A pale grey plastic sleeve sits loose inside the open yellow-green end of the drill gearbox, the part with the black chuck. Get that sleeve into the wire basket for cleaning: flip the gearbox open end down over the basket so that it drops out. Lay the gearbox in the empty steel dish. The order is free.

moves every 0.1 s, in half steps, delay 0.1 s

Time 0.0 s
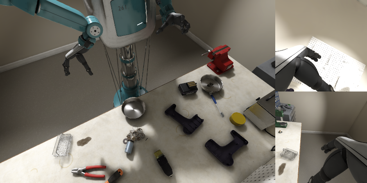C556 R428625363502590456400506507096t515488623i521606624m504606625e401538372 L533591392453511413421539548096t515512623i521394624m504394625e549635505

hold
Re506492501
Re519478502
Re528470504
R497496497500504498500t500505501i500495501m500494500e514472507 L504510507502500500500
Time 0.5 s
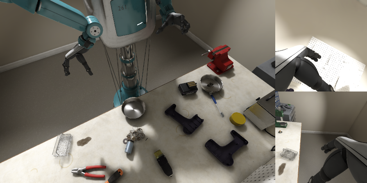C556 R428626363502590456400506507096t515488623i521606624m504606625e402536372 L533591392453511413422539548096t515512623i521394624m504394625e549635505

R489490488501510494500t500511501i500489501m500489500 L508526517506498501500
R480484482500518490500t500511501i500488501m500488500 L513542528511496502500
R470480478499524488500t500512500i500489500m500488500 L514550534513496501500
R463476482498530484500t500509501i500495501m500497500 L514556536515496501500
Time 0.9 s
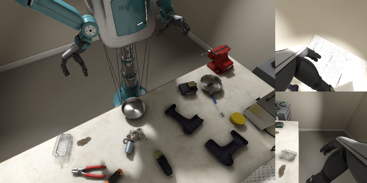C556 R426624361503589455401510514083t515498624i521595626m504596625e400532375 L534596395454515413421537548096t515512623i521394624m504394625e549635511

R460476489498532482500t500501500i500500499m500499500 L516558535516494500500
R456478498500534482500t500504500i500499500m500498500 L516558535515494501500
R454482504500534482500t501518499i500489500m500493500 L516556535515496501500e498482554
R455486510499534480500t500500499i500498500m500498500 L516558535515496501500e501480551
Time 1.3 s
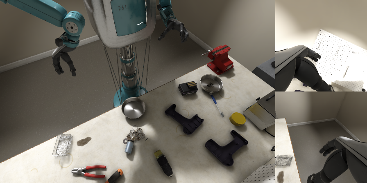C556 R416618359504589454411524538069t515506625i521590626m504590625e383533383 L538610403457525413418531549096t515512623i521394624m504394625e547632523

R458488516499534480500t500496500m500499500 L518556535515494503500
R465494518501532479500m500501500e432558554 L518556535515494503500
R471498519502532481500e457522547 L516556535515496501500
R479500515502532481500 L516556535515496501500
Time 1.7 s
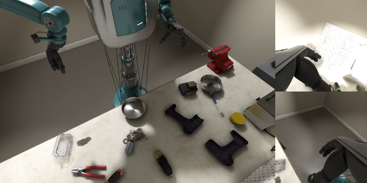C556 R409617362507588454425535556066t515507625i521588625m504588625e365545395 L542621410459532415417525549096t515512623i521394624m504394625e546628533

R485502514502534481500 L518556535515494501500
R494504510501534479500 L518556535515494501500
R503506503503532479500 L516558535516496500500
R515508494503532479500 L516558535516496500500
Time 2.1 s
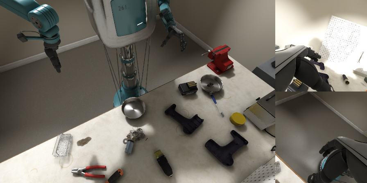C556 R406617364509588453449545573068t515506625i521588625m504588625e361541403 L546634418462542417415519549096t515512623i521394624m504394625e543623541

R528510487503532479500 L518556533515496503500
R542510478503532477500 L518558533515494503500
R554508469505532476500 L516558535515494501500
R561506463505530478500 L514554534515496501500
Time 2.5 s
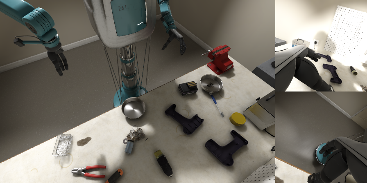C556 R413619361512587453475549584068t515506625i521588625m504588625e361545402 L549647426464550421413512547096t515512623i521394624m504394625e542620547

R564504459504528481500e521660458 L515550529515496501500
R568502456502526481500e546654457 L514546527513496501500
R579496449502526481500e567622450 L515548529513496501500
R588494445504526481500e574578446 L518552533515496501500
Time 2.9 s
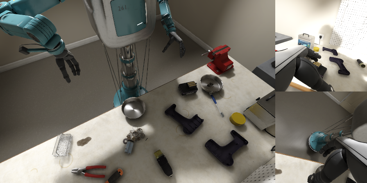C556 R427619352515587453500548588068t515506625i521588625m504588625e365575393 L552657432466557425411507546096t515512623i521394624m504394625e540617550

R595488441504526481500e577536441 L518556535515496501500
R597484439502526481500e578520445 L518558535515494501500
R595480439502526483500 L516558535515494501500
R593478442502524483500 L516558535515496501500e507496503
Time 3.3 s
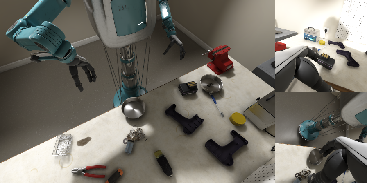C556 R447617340518586452523544587068t515506625i521588625m504588625e382586381 L556670440468565431410502543096t515512623i521394624m504394625e540616551

R594474444500524484500 L518558535515496501500
R594470444500524482500 L518558535515494501500
R592466446500524482500 L518556535517494502500
R591462449502524481500 L516556535517496502500
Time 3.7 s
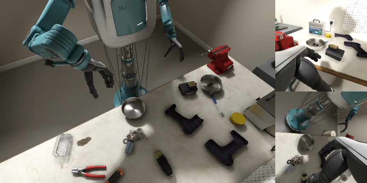C556 R464612329519585451540539583068t515506625i521588625m504588625e400588372 L560680446470570436409497540096t515512623i521394624m504394625e540615552

R591456450502524483500 L518558533515496501500
R592452452500524484500 L518558535515496501500
R590448455500526482500 L516558535515496501500
R587442458500528482500 L516556533515496501500
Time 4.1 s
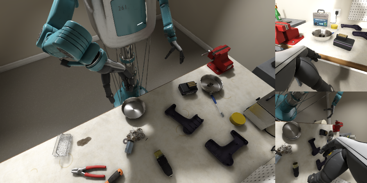C556 R486601318520584449560530574068t515506625i521588625m504588625e418583367 L564694455471577444407491537096t515512623i521394624m504394625e541616550

R582434463500528482500 L515550529515496501500
R579430468498528482500 L512540526513496501500
R570430476498526482500 L508524517
R558432483498524482500
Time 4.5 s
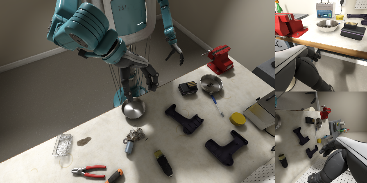C556 R503588311520581446577522561068t515506625i521588625m504588625e433574365 L567704461471582450406487533096t515512623i521394624m504394625e542618548

R541442489499520486500 L500502500
R529456493500516490500
R518474496499510494500
R508490498
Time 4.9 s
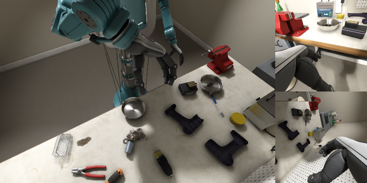C556 R512576309520580443586514550068t515506625i521588625m504588625e440567366 L567705461471582450406487533096t515512623i521394624m504394625e542618548

hold
hold
E500499
E502486
E505458
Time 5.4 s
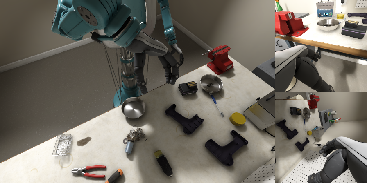C556 R512576308520579442586514549068t515506625i521588625m504588625e441566366 L567705461471582450406487533096t515512623i521394624m504394625e542618548

E509425
E512399
E513391
E511403
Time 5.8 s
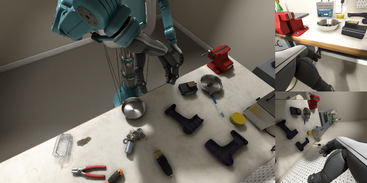C556 R512576308520579442586514549068t515506625i521588625m504588625e440566366 L567705461471582450406487533096t515512623i521394624m504394625e542618548

E507433
hold
hold
hold
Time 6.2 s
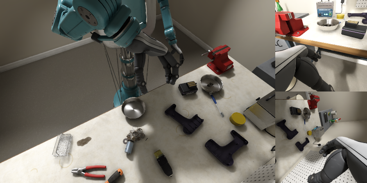C556 R512576308520579442586514549068t515506625i521588625m504588625e440566366 L567705461471582450406487533096t515512623i521394624m504394625e542618548

hold
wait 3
R500502500 L500502500
R500506500e500508500 L500506500e498508500
R500514498e500514498 L500514500e494516501
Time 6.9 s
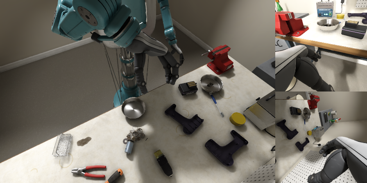C556 R512576308520579442586514549068t515506625i521588625m504588625e440566366 L567705461471582450406487533096t515512623i521394624m504394625e542618548

R500522498e498520498 L500522500e492524499
R500528500e495526497 L500528500e490530500
R500534500e495534497 L500534500e490536500
R500540500e495540497 L500540500e490542500
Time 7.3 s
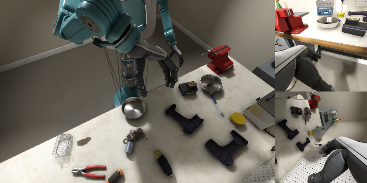C556 R512580308520579442586514549068t515506625i521588625m504588625e440570366 L567709461471582450406487533096t515512623i521394624m504394625e540623548

R500544500e495544497 L500544500e490546498
R500552500e493548495 L500550500e489548496
R500554500e493550495 L500554500502500500500e491550493
R500552500e495550495 L500552500e493548493
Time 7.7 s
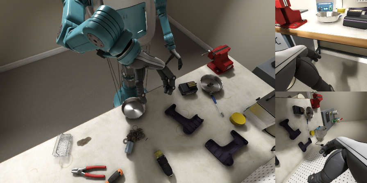C556 R512590308520579442586514549068t515506625i521588625m504588625e439580365 L567719461471582450406487533096t515512623i521394624m504394625e538633547

R500544498e497546496 L500544500e493544497
R500544500e497544496 L500544500e493542497
R500542500e497542494 L500542500e496540499
R500542500502500500500e497544494 L500542500e496540499
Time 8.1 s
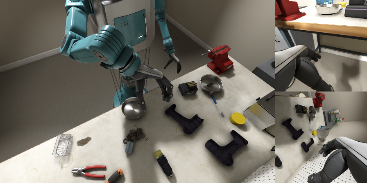C556 R512600308520579442586514549068t515506625i521588625m504588625e438590364 L567729461471582451406487533096t515512623i521394624m504394625e536642546

R500540500e497542494 L500538500e496540501
R500542500e497544494 L500542500e496542499
R500544498e497548494 L500546500e495542497
R500544500e497546494 L500544500e495542497
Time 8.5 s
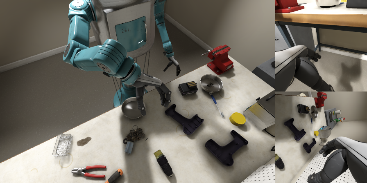C556 R512608308520580443586514549068t515506625i521588625m504588625e437599363 L567736461472582451406487533096t515512623i521394624m504394625e536651546

R500542500e497544492 L500540500e496540499
R500544500e495546493 L500542502e498540498
R500544500e497546492 L500544502e497540496
R502544498e497546492 L500544500e497540496
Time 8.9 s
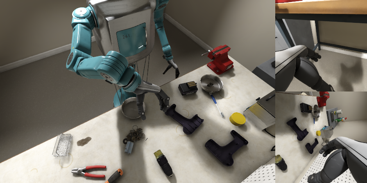C556 R512618308520579443586514549068t515506625i521588625m504588625e437609361 L567747461471582451406487533096t515512623i521394624m504394625e535660545

R502542500e497546492 L500542500e497540496
R500542500e497546492 L500540500e495540497
R500540500e497546492 L500540500e495538497
R500540500e497544492 L498542500e497538496
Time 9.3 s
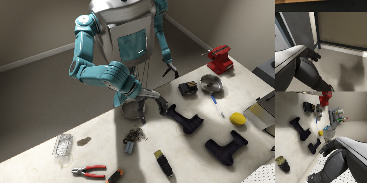C556 R512627308520580443586514549068t515506625i521588625m504588625e436618360 L567756462471582451406487533096t515512623i521394624m504394625e534668544

R500542498e496544490 L500542500e497538496
R500546498e495548491 L500544500e497540494
R500544500e496548490 L500542500e497540496
R500544500e496550490 L500544500e497540494
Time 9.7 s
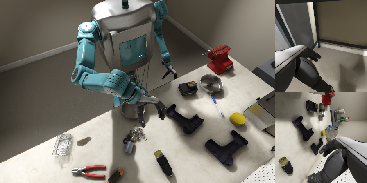C556 R512636308520579443586514549068t515506625i521588625m504588625e435628358 L566765462471582451406487533096t515512623i521394624m504394625e534676543

R500542500e496548490 L500542500e497538496
R500544500e496548490 L500544500e499538494
R500542500e496544490 L500542500e497536494
R500538500e496542490 L500538500e497534494
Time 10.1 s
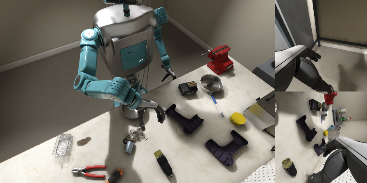C556 R512646308520579443586514549068t515506625i521588625m504588625e434638356 L567774462471582451406487533096t515512623i521394624m504394625e533684542

R500536500e498540490 L500536500e497534496
R500538500e496544488 L500538500e499534496
R500540500e496546488 L500540500e499536496
R500544500e496548488 L500542500e499538494
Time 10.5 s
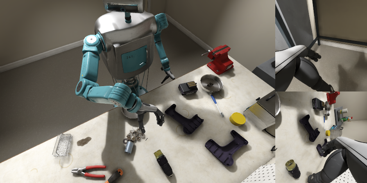C556 R512653308520579443586514549068t515506625i521588625m504588625e433647354 L567782462471582451406487533096t515512623i521394624m504394625e533692541

R500544500e496548488 L500544500e499538492
R500542500e496546488 L500542500e499536492
R500538500e498544488 L500540500e499534494
R500538500e498544488 L500538500e499534494
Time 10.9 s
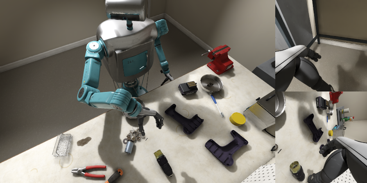C556 R512662308520579443586514549068t515506625i521588625m504588625e433657351 L567790462471582451406487533096t515512623i521394624m504394625e533699540

R500540500e496544486 L500540500e499534492
R500538500e496544486 L500540500e499534492
R500536500e498544486 L500536498e499534494
R500530500e500542486 L500530498e497530496
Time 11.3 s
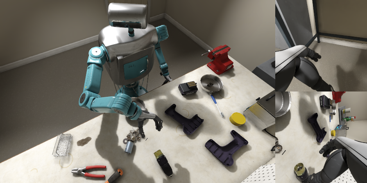C556 R512671308520579443586514549068t515506625i521588625m504588625e432667349 L567799462471582451406487533096t515512623i521394624m504394625e533707538

R498522502e500532488 L500524500e498524498
R498514502e499520492 L502518500e500516498
R500508502
hold
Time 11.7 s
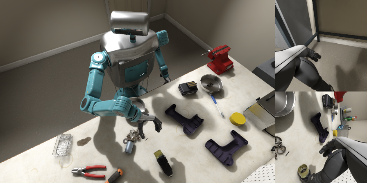C556 R512675308520579443586514549068t515506625i521588625m504588625e432673346 L567804461472582451406487533096t515512623i521394624m504394625e532712538

R500502500
hold
hold
R510512484 L500502500
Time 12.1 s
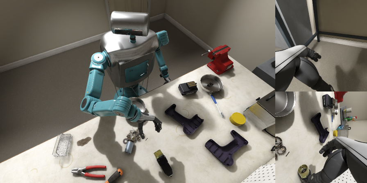C556 R512676308520579443586514549068t515506625i521588625m504588625e432673346 L567805461472582451406487533096t515512623i521394624m504394625e532712538

R521522468
R531530455498500500500
R534532448
R536532448
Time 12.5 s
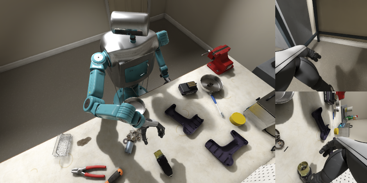C556 R517680301520579442586514549068t515506625i521588625m504588625e436674346 L567805461472582451406487533096t515512623i521394624m504394625e532712538

R535532450500500498500
R530530457
R523522466
R513512482
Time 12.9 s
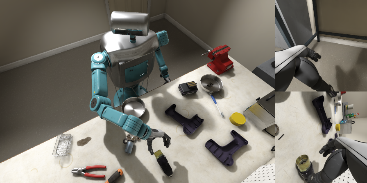C556 R523686291520579443586514549068t515506625i521588625m504588625e445672347 L567805461472582451406487533096t515512623i521394624m504394625e532712538

hold
hold
hold
R504518485t500504500i500495500m500495500
R510538472
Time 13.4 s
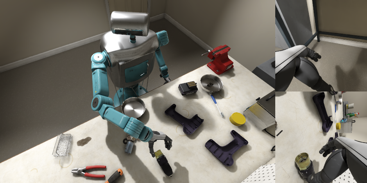C556 R524687290520579442586514549068t515506625i521588625m504588625e447672347 L567805461472582451406487533096t515512623i521394624m504394625e532712538

R515552463
R514554461t500502500i500498500m500499500
R511546466t500509500i500494500m500497500
R508534472t500500499i500499500m500499500
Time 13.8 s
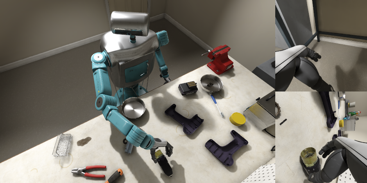C556 R527697283521579442586513549059t515509625i521583625m504583625e454671348 L567805461472582451406487533096t515512623i521394624m504394625e533712538

R506518485t500499500i500502500m500501500
Ri500503500
Rm500501500
Rt500503500i500497500m500497500
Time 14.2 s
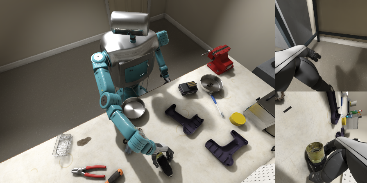C556 R528701280521579442586514549058t515510625i521583625m504584625e459669350 L567805461472582451406487533096t515512623i521394624m504394625e532712538

Rt500505500i500495500m500495500
Ri500495500m500495500
Rt500504500i500495500m500495500
Rt500504500i500495500m500495500
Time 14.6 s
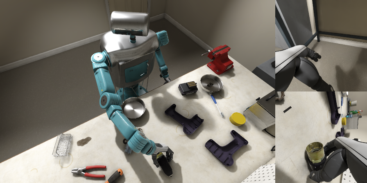C556 R528701280520579442586514549049t515515625i521578625m504579625e459669350 L567805461471582451406487533096t515512623i521394624m504394625e533712538

Rt500504500i500495500m500495500
Rt500504500i500501500m500495500
Rt501513498i500492499m500496499
Rt502528493i499482496m500492497
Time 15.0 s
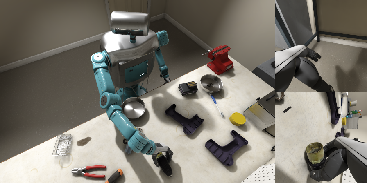C556 R528701280520579442586514549044t515517625i521576626m504575626e459669350 L567805461471582451406487533096t515512623i521394624m504394625e533712538

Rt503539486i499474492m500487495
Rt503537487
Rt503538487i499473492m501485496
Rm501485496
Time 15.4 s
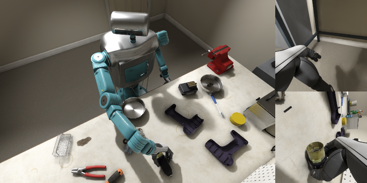C556 R528702280520579442586514549040t516520624i521574625m504574625e459669350 L567805461471582451406487533096t515512623i521394624m504394625e533712538

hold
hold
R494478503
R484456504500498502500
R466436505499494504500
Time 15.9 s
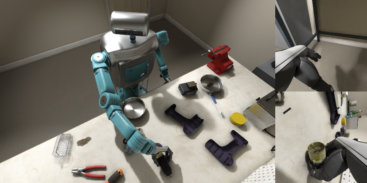C556 R527699280520579442586514549039t516519624i521573625m504574625e458669349 L567805461471582451406487533096t515512623i521394624m504394625e533712538

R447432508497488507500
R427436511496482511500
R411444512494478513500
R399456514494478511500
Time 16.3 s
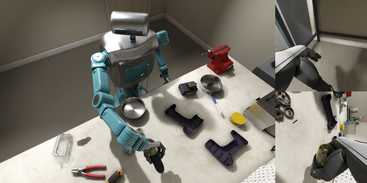C556 R515686282521579442580520557037t516520624i520571625m504574625e450665347 L567805461471582451406487533096t515512623i521394624m504394625e533712538

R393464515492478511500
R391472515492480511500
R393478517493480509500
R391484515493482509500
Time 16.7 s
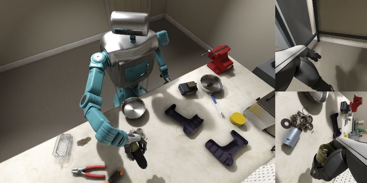C556 R493679285524577441568530567037t516520624i521571625m504574625e434665345 L567805461471582451406487533096t515512623i521394624m504394625e533712538

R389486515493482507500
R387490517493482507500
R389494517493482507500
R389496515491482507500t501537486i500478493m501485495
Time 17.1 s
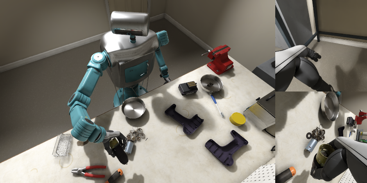C556 R470677288527575440557537573037t516520624i521571625m504574625e417666347 L567805461471582451406487533096t515512623i521394624m504394625e533712538

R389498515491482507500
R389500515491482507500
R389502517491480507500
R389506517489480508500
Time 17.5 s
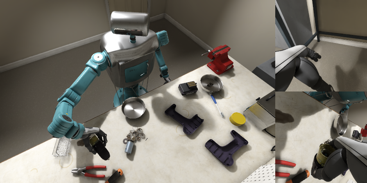C556 R447676291532573439545545577037t515521624i522571625m505575625e402667352 L567805461471582451406487533096t515512623i521394624m504394625e533712538

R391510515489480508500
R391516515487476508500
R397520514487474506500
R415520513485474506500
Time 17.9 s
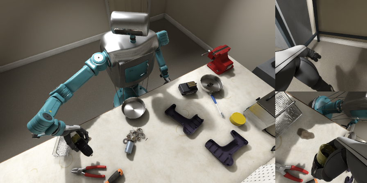C556 R424679294538569439530554579037t514521624i522571625m505575625e389666360 L567805461471582451406487533096t515512623i521394624m504394625e533712538

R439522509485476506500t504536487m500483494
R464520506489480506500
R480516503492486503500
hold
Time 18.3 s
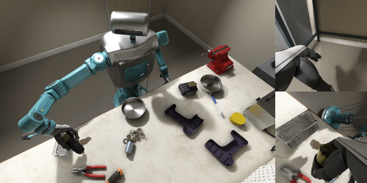C556 R413683296546565439515562577037t515521624i522571625m504575625e381666367 L567805461471582451406487533096t515512623i521394624m504394625e533712538

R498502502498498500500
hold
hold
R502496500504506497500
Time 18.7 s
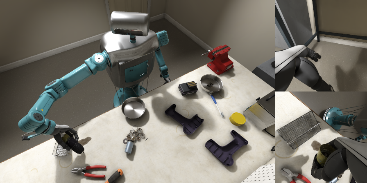C556 R413684296547564439513563576037t515521624i522571625m504575625e380666369 L567805461471582451406487533096t515512623i521394624m504394625e533712538

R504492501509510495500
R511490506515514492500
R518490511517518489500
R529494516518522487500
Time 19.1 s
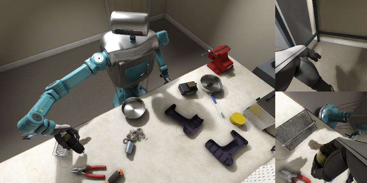C556 R414683297545567440522556580037t515521624i522571625m504575625e381666367 L567805461472582451406487533096t515512623i521394624m504394625e533712538

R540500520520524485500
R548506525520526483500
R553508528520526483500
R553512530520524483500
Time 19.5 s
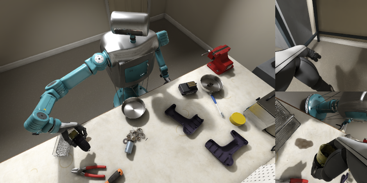C556 R423684301541570442542542581037t515521624i522571625m504575625e380667369 L567805461471582451406487533096t515512623i521394624m504394625e533712538

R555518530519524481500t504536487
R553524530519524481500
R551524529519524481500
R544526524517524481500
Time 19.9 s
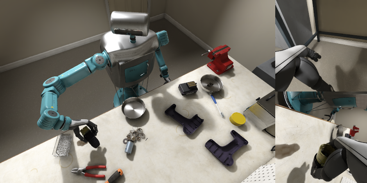C556 R434688307540573445560524576037t516521624i522571625m504575625e375666373 L567805461472582451406487533096t515512623i521394624m504394625e533712538

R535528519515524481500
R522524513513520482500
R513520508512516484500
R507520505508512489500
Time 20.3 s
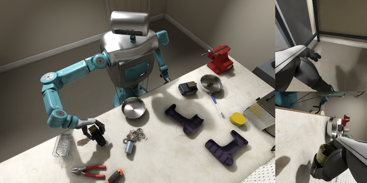C556 R441694311541574447574507567037t517521624i522571625m504575625e372662378 L567805461471582451406487533096t515512623i521394624m504394625e533712538

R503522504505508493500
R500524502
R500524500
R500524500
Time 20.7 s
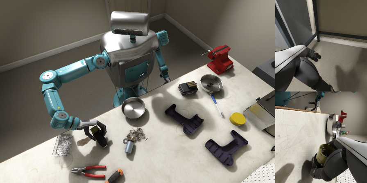C556 R442699311541574447577502563037t517521624i522571625m504575625e370660380 L567805461471582451406487533096t515512623i521394624m504394625e533712538

R500524500t502528492i498483495m500487496
R500518500t501510499i499494499m500496500
Rt500499500i500501500m500501501
Rt500499500m501502501
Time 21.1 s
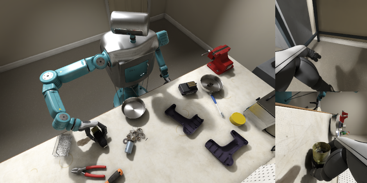C556 R442703311542574447577502563037t517520624i521571625m504574625e370661380 L567805461471582451406487533096t515512623i521394624m504394625e533712538

Rt500499500i501502500m500503500
Rt500499500i500502500m500503500
Rt499494500i500505500m500505500
Rt499489500i499512500m500510500
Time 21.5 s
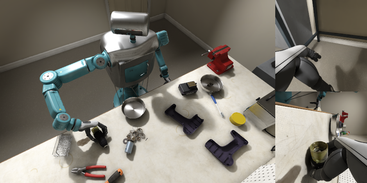C556 R442703311542574447577502564044t517517625i522574625m504578626e371661380 L567805461472582451406487533096t515512623i521394624m504394625e533712538

Rt499491500
Rt499495500i499506500m500504500
Rt499499500
Rm500499500
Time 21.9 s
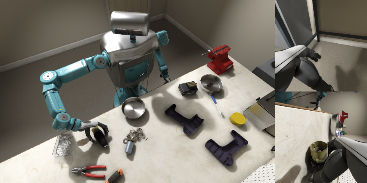C556 R442703311542574447577502564063t516508625i521585626m504586626e371661380 L567805461471582451406487533096t515512623i521394624m504394625e533712538

hold
hold
R500498500505502503500
R500498500511502508500
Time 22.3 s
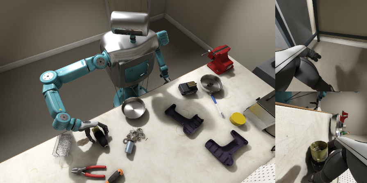C556 R442703311541574447577502563062t515508625i521585626m504586626e371661380 L567805461471582451406487533096t515512623i521394624m504394625e533712538

R502496500518502513500
R502496500521502517500
R502494498523502519500
R502494500525502520500e536530458
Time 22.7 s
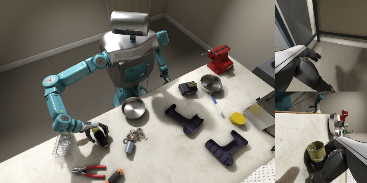C556 R442703312533584457578502563062t515508625i521585626m504586626e373666376 L567805461471582451406487533096t515512623i521394624m504394625e533712538

R504494499528502522500
R504494499526502522500
R504496497523502519500
R502496500519502515500
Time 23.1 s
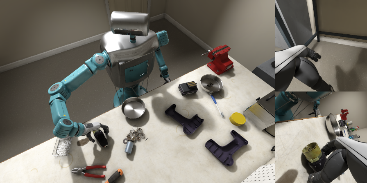C556 R442702312519595474579502562062t515508625i521585626m504586626e382671367 L567805461471582451406487533096t515512623i521394624m504394625e533712538

R502498500514502512500
R500498500511502508500
hold
R500500500502500502500
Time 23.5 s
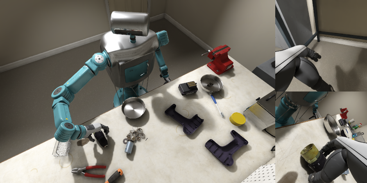C556 R442701312511598483579501561062t515508625i521585626m504586626e388673362 L567805461471582451406487533096t515512623i521394624m504394625e532712538

hold
Rt500504500i500495500m500495500
hold
Rt500504500m500495500
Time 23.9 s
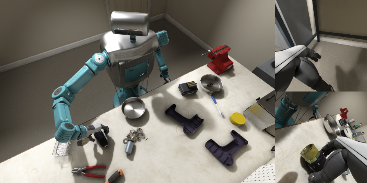C556 R442701312511598484579502561060t515509625i521584626m504584626e388673361 L567805461471582451406487533096t515512623i521394624m504394625e533712538

Rt500504500i500495500m500495500
Rt500504500i500495500m500494500
Rt500504500i500495500m500494500
Rt500504500i500495500m500494500
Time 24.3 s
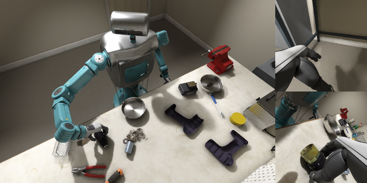C556 R442701312511598484579502561047t515514625i521577626m504577626e388673361 L567805461471582451406487533096t515512623i521394624m504394625e533712538

Rt500504500i500494500m500500499
Rt500507499i500495499m500497499
Rt501522496i500487497m500493498
Rt503535490i499479494m500487497
Rt504538488i499476493m500487496
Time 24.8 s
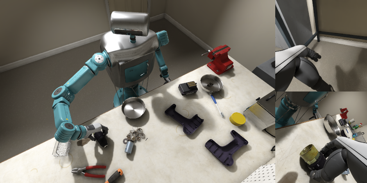C556 R442701312511598484579502561043t515516625i521574626m504575625e388673361 L567805461471582451406487533096t515512623i521394624m504394625e533712538

Rt504539487i499474492m501485496
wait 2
Rm500485495
hold
R500496500
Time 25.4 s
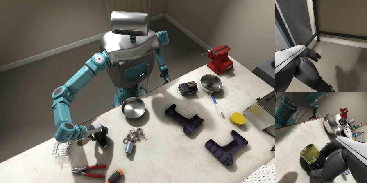C556 R442701312511598484579502561040t516518624i521573625m504574625e388673361 L567805461471582451406487533096t515512623i521394624m504394625e533712538

R498478498501500504500
R495462497501496506500
R495464497496490511500
R496474499490484516500
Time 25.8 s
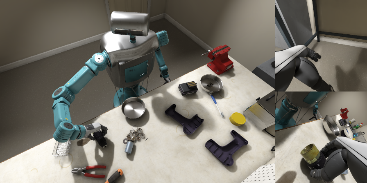C556 R441699312509598484579503561040t516518625i521573625m504574625e390672360 L567805461472582451406487533096t515512623i521394624m504394625e533712538

R494478499487478520500
R491476497483474523500e514476488
R487474494481474523500e511470490
R480468491481474521500e507472495
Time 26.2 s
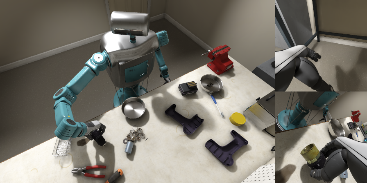C556 R439693311500598478569516570040t516518625i521573625m504574625e394669357 L567805461472582451406487533096t515512623i521394624m504394625e532712538

R474466488481474519500e504472497
R467468485478474518500e491464505
R458468480476474516500e482464513
R452468477476474514500e480470515
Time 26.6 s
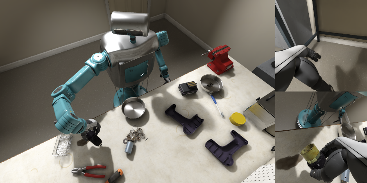C556 R434686308490592461548538579040t516518624i521573625m504574625e394662357 L567805461471582451406487533096t515512623i521394624m504394625e532712538

R448474476476474514500t502539487e478482518
R443482474476474512500e474490518
R443490474475474510500e469498523
R448498476475476510500
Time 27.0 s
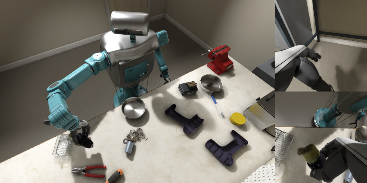C556 R423681302491582444529556578040t516518625i521573625m504574625e389658360 L567805461471582451406487533096t515512623i521394624m504394625e533712538

R460508480475478510500
R470516486479480507500
R483520493484484504500
R491520497488488502500
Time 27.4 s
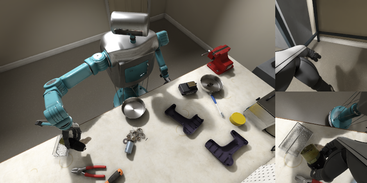C556 R415682297496572431514569571040t515518624i521573625m504574625e383659366 L567805461472582451406487533096t515512623i521394624m504394625e532712538

R496512501492494501500
hold
hold
hold
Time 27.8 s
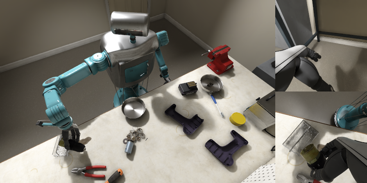C556 R413685296499567426507574567040t515518624i521573625m504574625e379660369 L567805461472582451406487533096t515512623i521394624m504394625e532712538

R498508500499498492500
R496518501498498484500
R492526503496498476500
R492526503493498471500
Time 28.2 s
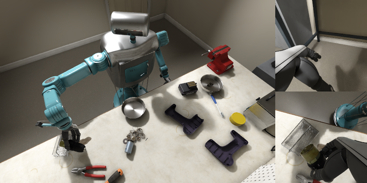C556 R413687296504566425511574566040t515518624i521573625m504574625e378661371 L567805461471582451406487533096t515512623i521394624m504394625e532712538

R492518503493496467500
R492506503493496467500
R492496503493498467500
R492492503493498465500
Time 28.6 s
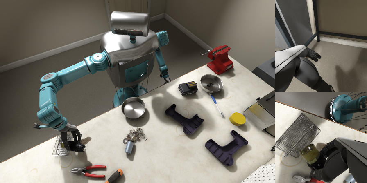C556 R412691297519560422526573563040t515518624i521573625m504574625e371662379 L567805461472582451406487533096t515512623i521394624m504394625e532712538

R492488503494496464500
R490486504494496464500
R490484504493498465500
R490484504493498467500
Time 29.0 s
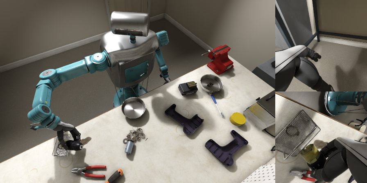C556 R411688297535550420543567561040t515518624i521573625m504574625e367662385 L567805461471582451406487533096t515512623i521394624m504394625e533712538

R490482504493498467500
R490482504493498465500
R489480506494498464500
R486480504495498466500
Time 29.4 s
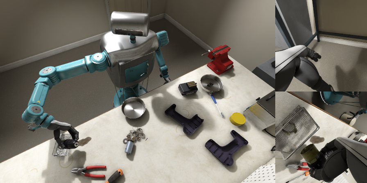C556 R409684297547535419558558558040t515518624i521573625m504574625e365662391 L567805461471582451406487533096t515512623i521394624m504394625e533712538

R486482504493498467500
R486482504493498465500
R486482502495498466500
R488484502496498472500e498514502
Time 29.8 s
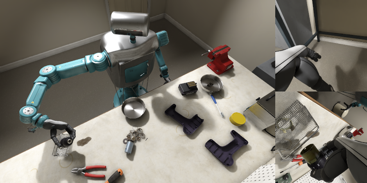C556 R407680298554519418570544556040t515518624i521573625m504574625e364663394 L567805461471582451406487533096t515512623i521394624m504394625e532712538

R492488503497498478500
R494490503495500483500
R496494501498500490500
hold
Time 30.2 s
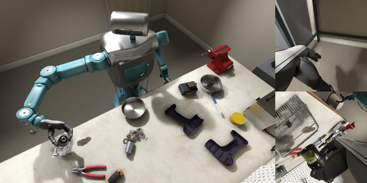C556 R405677299557508418575534556040t515518625i521573625m504574625e363665394 L567805461471582451406487533096t515512623i521394624m504394625e533712538

hold
hold
R505492503503502506500
R511482508510502513500
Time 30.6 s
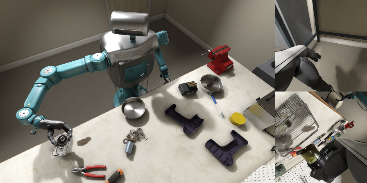C556 R404677299557506418576532556040t515518625i521573625m504574625e363665394 L567805461471582451406487533096t515512623i521394624m504394625e532712538

R523476517515504518500
R538472526519504521500
R557472540526506522500
R575474551528508522500
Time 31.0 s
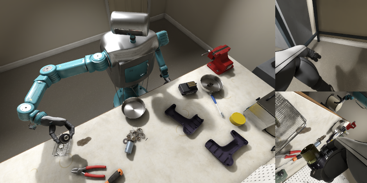C556 R409673302554520418574535558040t515518625i521573625m504574625e363663396 L567805461472582451406487533096t515512623i521394624m504394625e532712538

R586480560529510520500
R591484563531510515500e504492489
R593488565530508512500e509494478
R595492562530508510500e512496470
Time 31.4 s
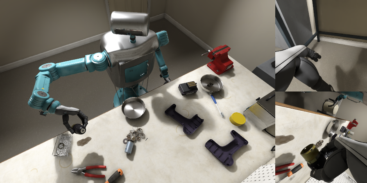C556 R426670314544545422572534560040t515518625i521573625m504574625e363660396 L567805461472582451406487533096t515512623i521394624m504394625e532712538

R595496564530510510500e516498459
R593498563530510508500
R593500563529512504500
R593504563531512503500
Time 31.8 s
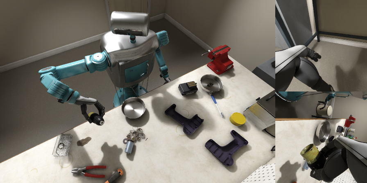C556 R445670327534563430574527561040t515518625i521573625m504574625e366660388 L567805461472582451406487533096t515512623i521394624m504394625e532712538

R593506563533514501500
R592510561535514501500
R590514559534516499500
R586516556534518497500
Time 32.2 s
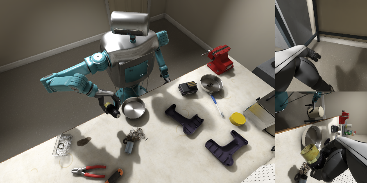C556 R464672341527578444580515558040t515518625i521573625m504574625e375660374 L567805461472582451406487533096t515512623i521394624m504394625e532712538

R577518551534518495500
R568520544533518493500
R556524536533520491500
R545528529533520491500
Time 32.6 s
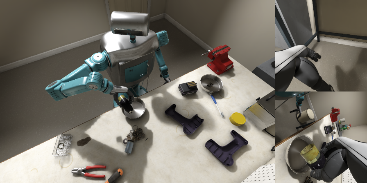C556 R480676352523589461587500549040t515518625i521573625m504574625e386662363 L567805461472582451406487533096t515512623i521394624m504394625e532712538

R531526519529518491500
R520524511523516492500e496504503
R509518507519514493500
R503514504513510494500
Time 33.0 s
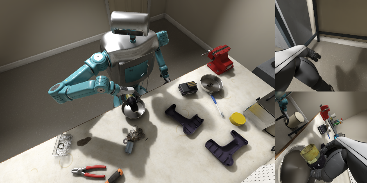C556 R488683357523595477592486535040t515518625i521573625m504574625e388664361 L567805461471582451406487533096t515512623i521394624m504394625e532712538

hold
R500502500502502498500
R500498500
hold
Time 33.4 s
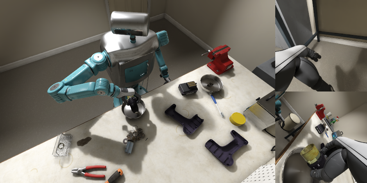C556 R488685358525595482593481530040t515518625i521573625m504574625e387664362 L567805461471582451406487533096t515512623i521394624m504394625e533712538

hold
R500520500502500502500
R500540500505498503500
R500548500504498501500
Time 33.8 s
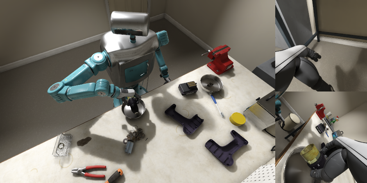C556 R488688358525595483594481530040t515518625i521573625m504574625e386665362 L567805461471582451406487533096t515512623i521394624m504394625e533712538

R500544500502500500500
R500536502
R500528502t501530491i499480494m501489497
R500516500t500511498i500493499m500496499
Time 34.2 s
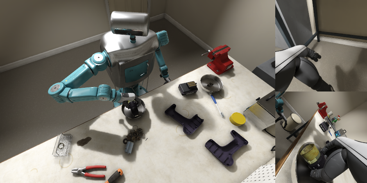C556 R489696358524596485594481530040t515518625i521573625m504574625e385668363 L567805461471582451406487533096t515512623i521394624m504394625e533712538

Rt500499500i500501500m500501500
Rt500499500m500501500
Rt500499500i500502500m500502500
Rt500498500i500502500m500502500
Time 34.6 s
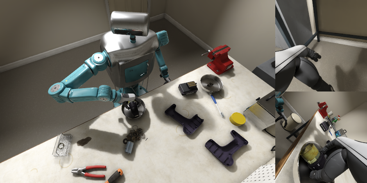C556 R489697358525596485593481530045t515516624i521575625m504575625e385668364 L567805461471582451406487533096t515512623i521394624m504394625e533712538

Rt500494500i500505500m500505500
Ri500507500m500507500
Rt500497500i500505500m500505500
Ri500502500m500501500
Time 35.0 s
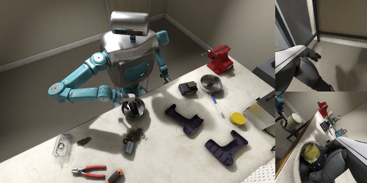C556 R489698358524596485594481530056t515511624i521581625m504582625e385668364 L567805461471582451406487533096t515512623i521394624m504394625e533712538

Rt500501500
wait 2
R498478500t500495500i500505500m500506500
R496456503
R494436503
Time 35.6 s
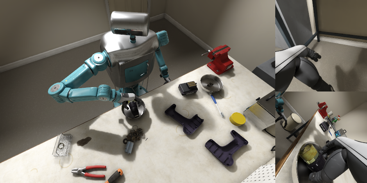C556 R488696358525596485594481530058t515510624i521583626m504583625e385668363 L567805461471582451406487533096t515512623i521394624m504394625e533712538

R495422505
R491410505
R487404508
R485410508
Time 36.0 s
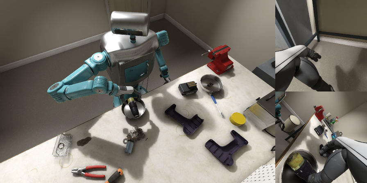C556 R487678359524596485594481530066t515506624i521587625m504588625e387664362 L567805461471582451406487533096t515512623i521394624m504394625e533712538

R487422508e513470492
R491438505
R493454505
R496476503
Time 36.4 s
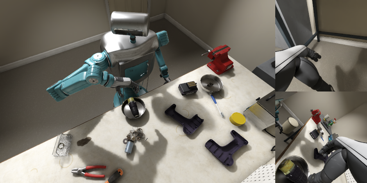C556 R484663360524596485594481530066t515506624i521587625m504588625e389658360 L567805461472582451406487533096t515512623i521394624m504394625e532712538

hold
R500500500
hold
hold
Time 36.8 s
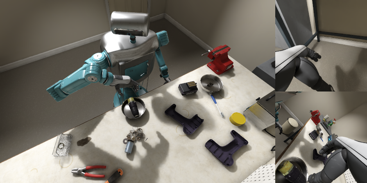C556 R484661360524596485594481530066t515506624i521587625m504588625e390657360 L567805461471582451406487533096t515512623i521394624m504394625e532712538

hold
hold
hold
hold
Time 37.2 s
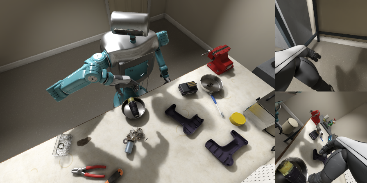C556 R484661360524596485594481530066t515506624i521587625m504588625e390657360 L567805461471582451406487533096t515512623i521394624m504394625e532712538

hold
hold
hold
hold
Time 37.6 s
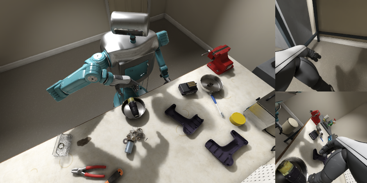C556 R484661360524596485594481530066t515506624i521587625m504588625e390657360 L567805461471582451406487533096t515512623i521394624m504394625e532712538

done
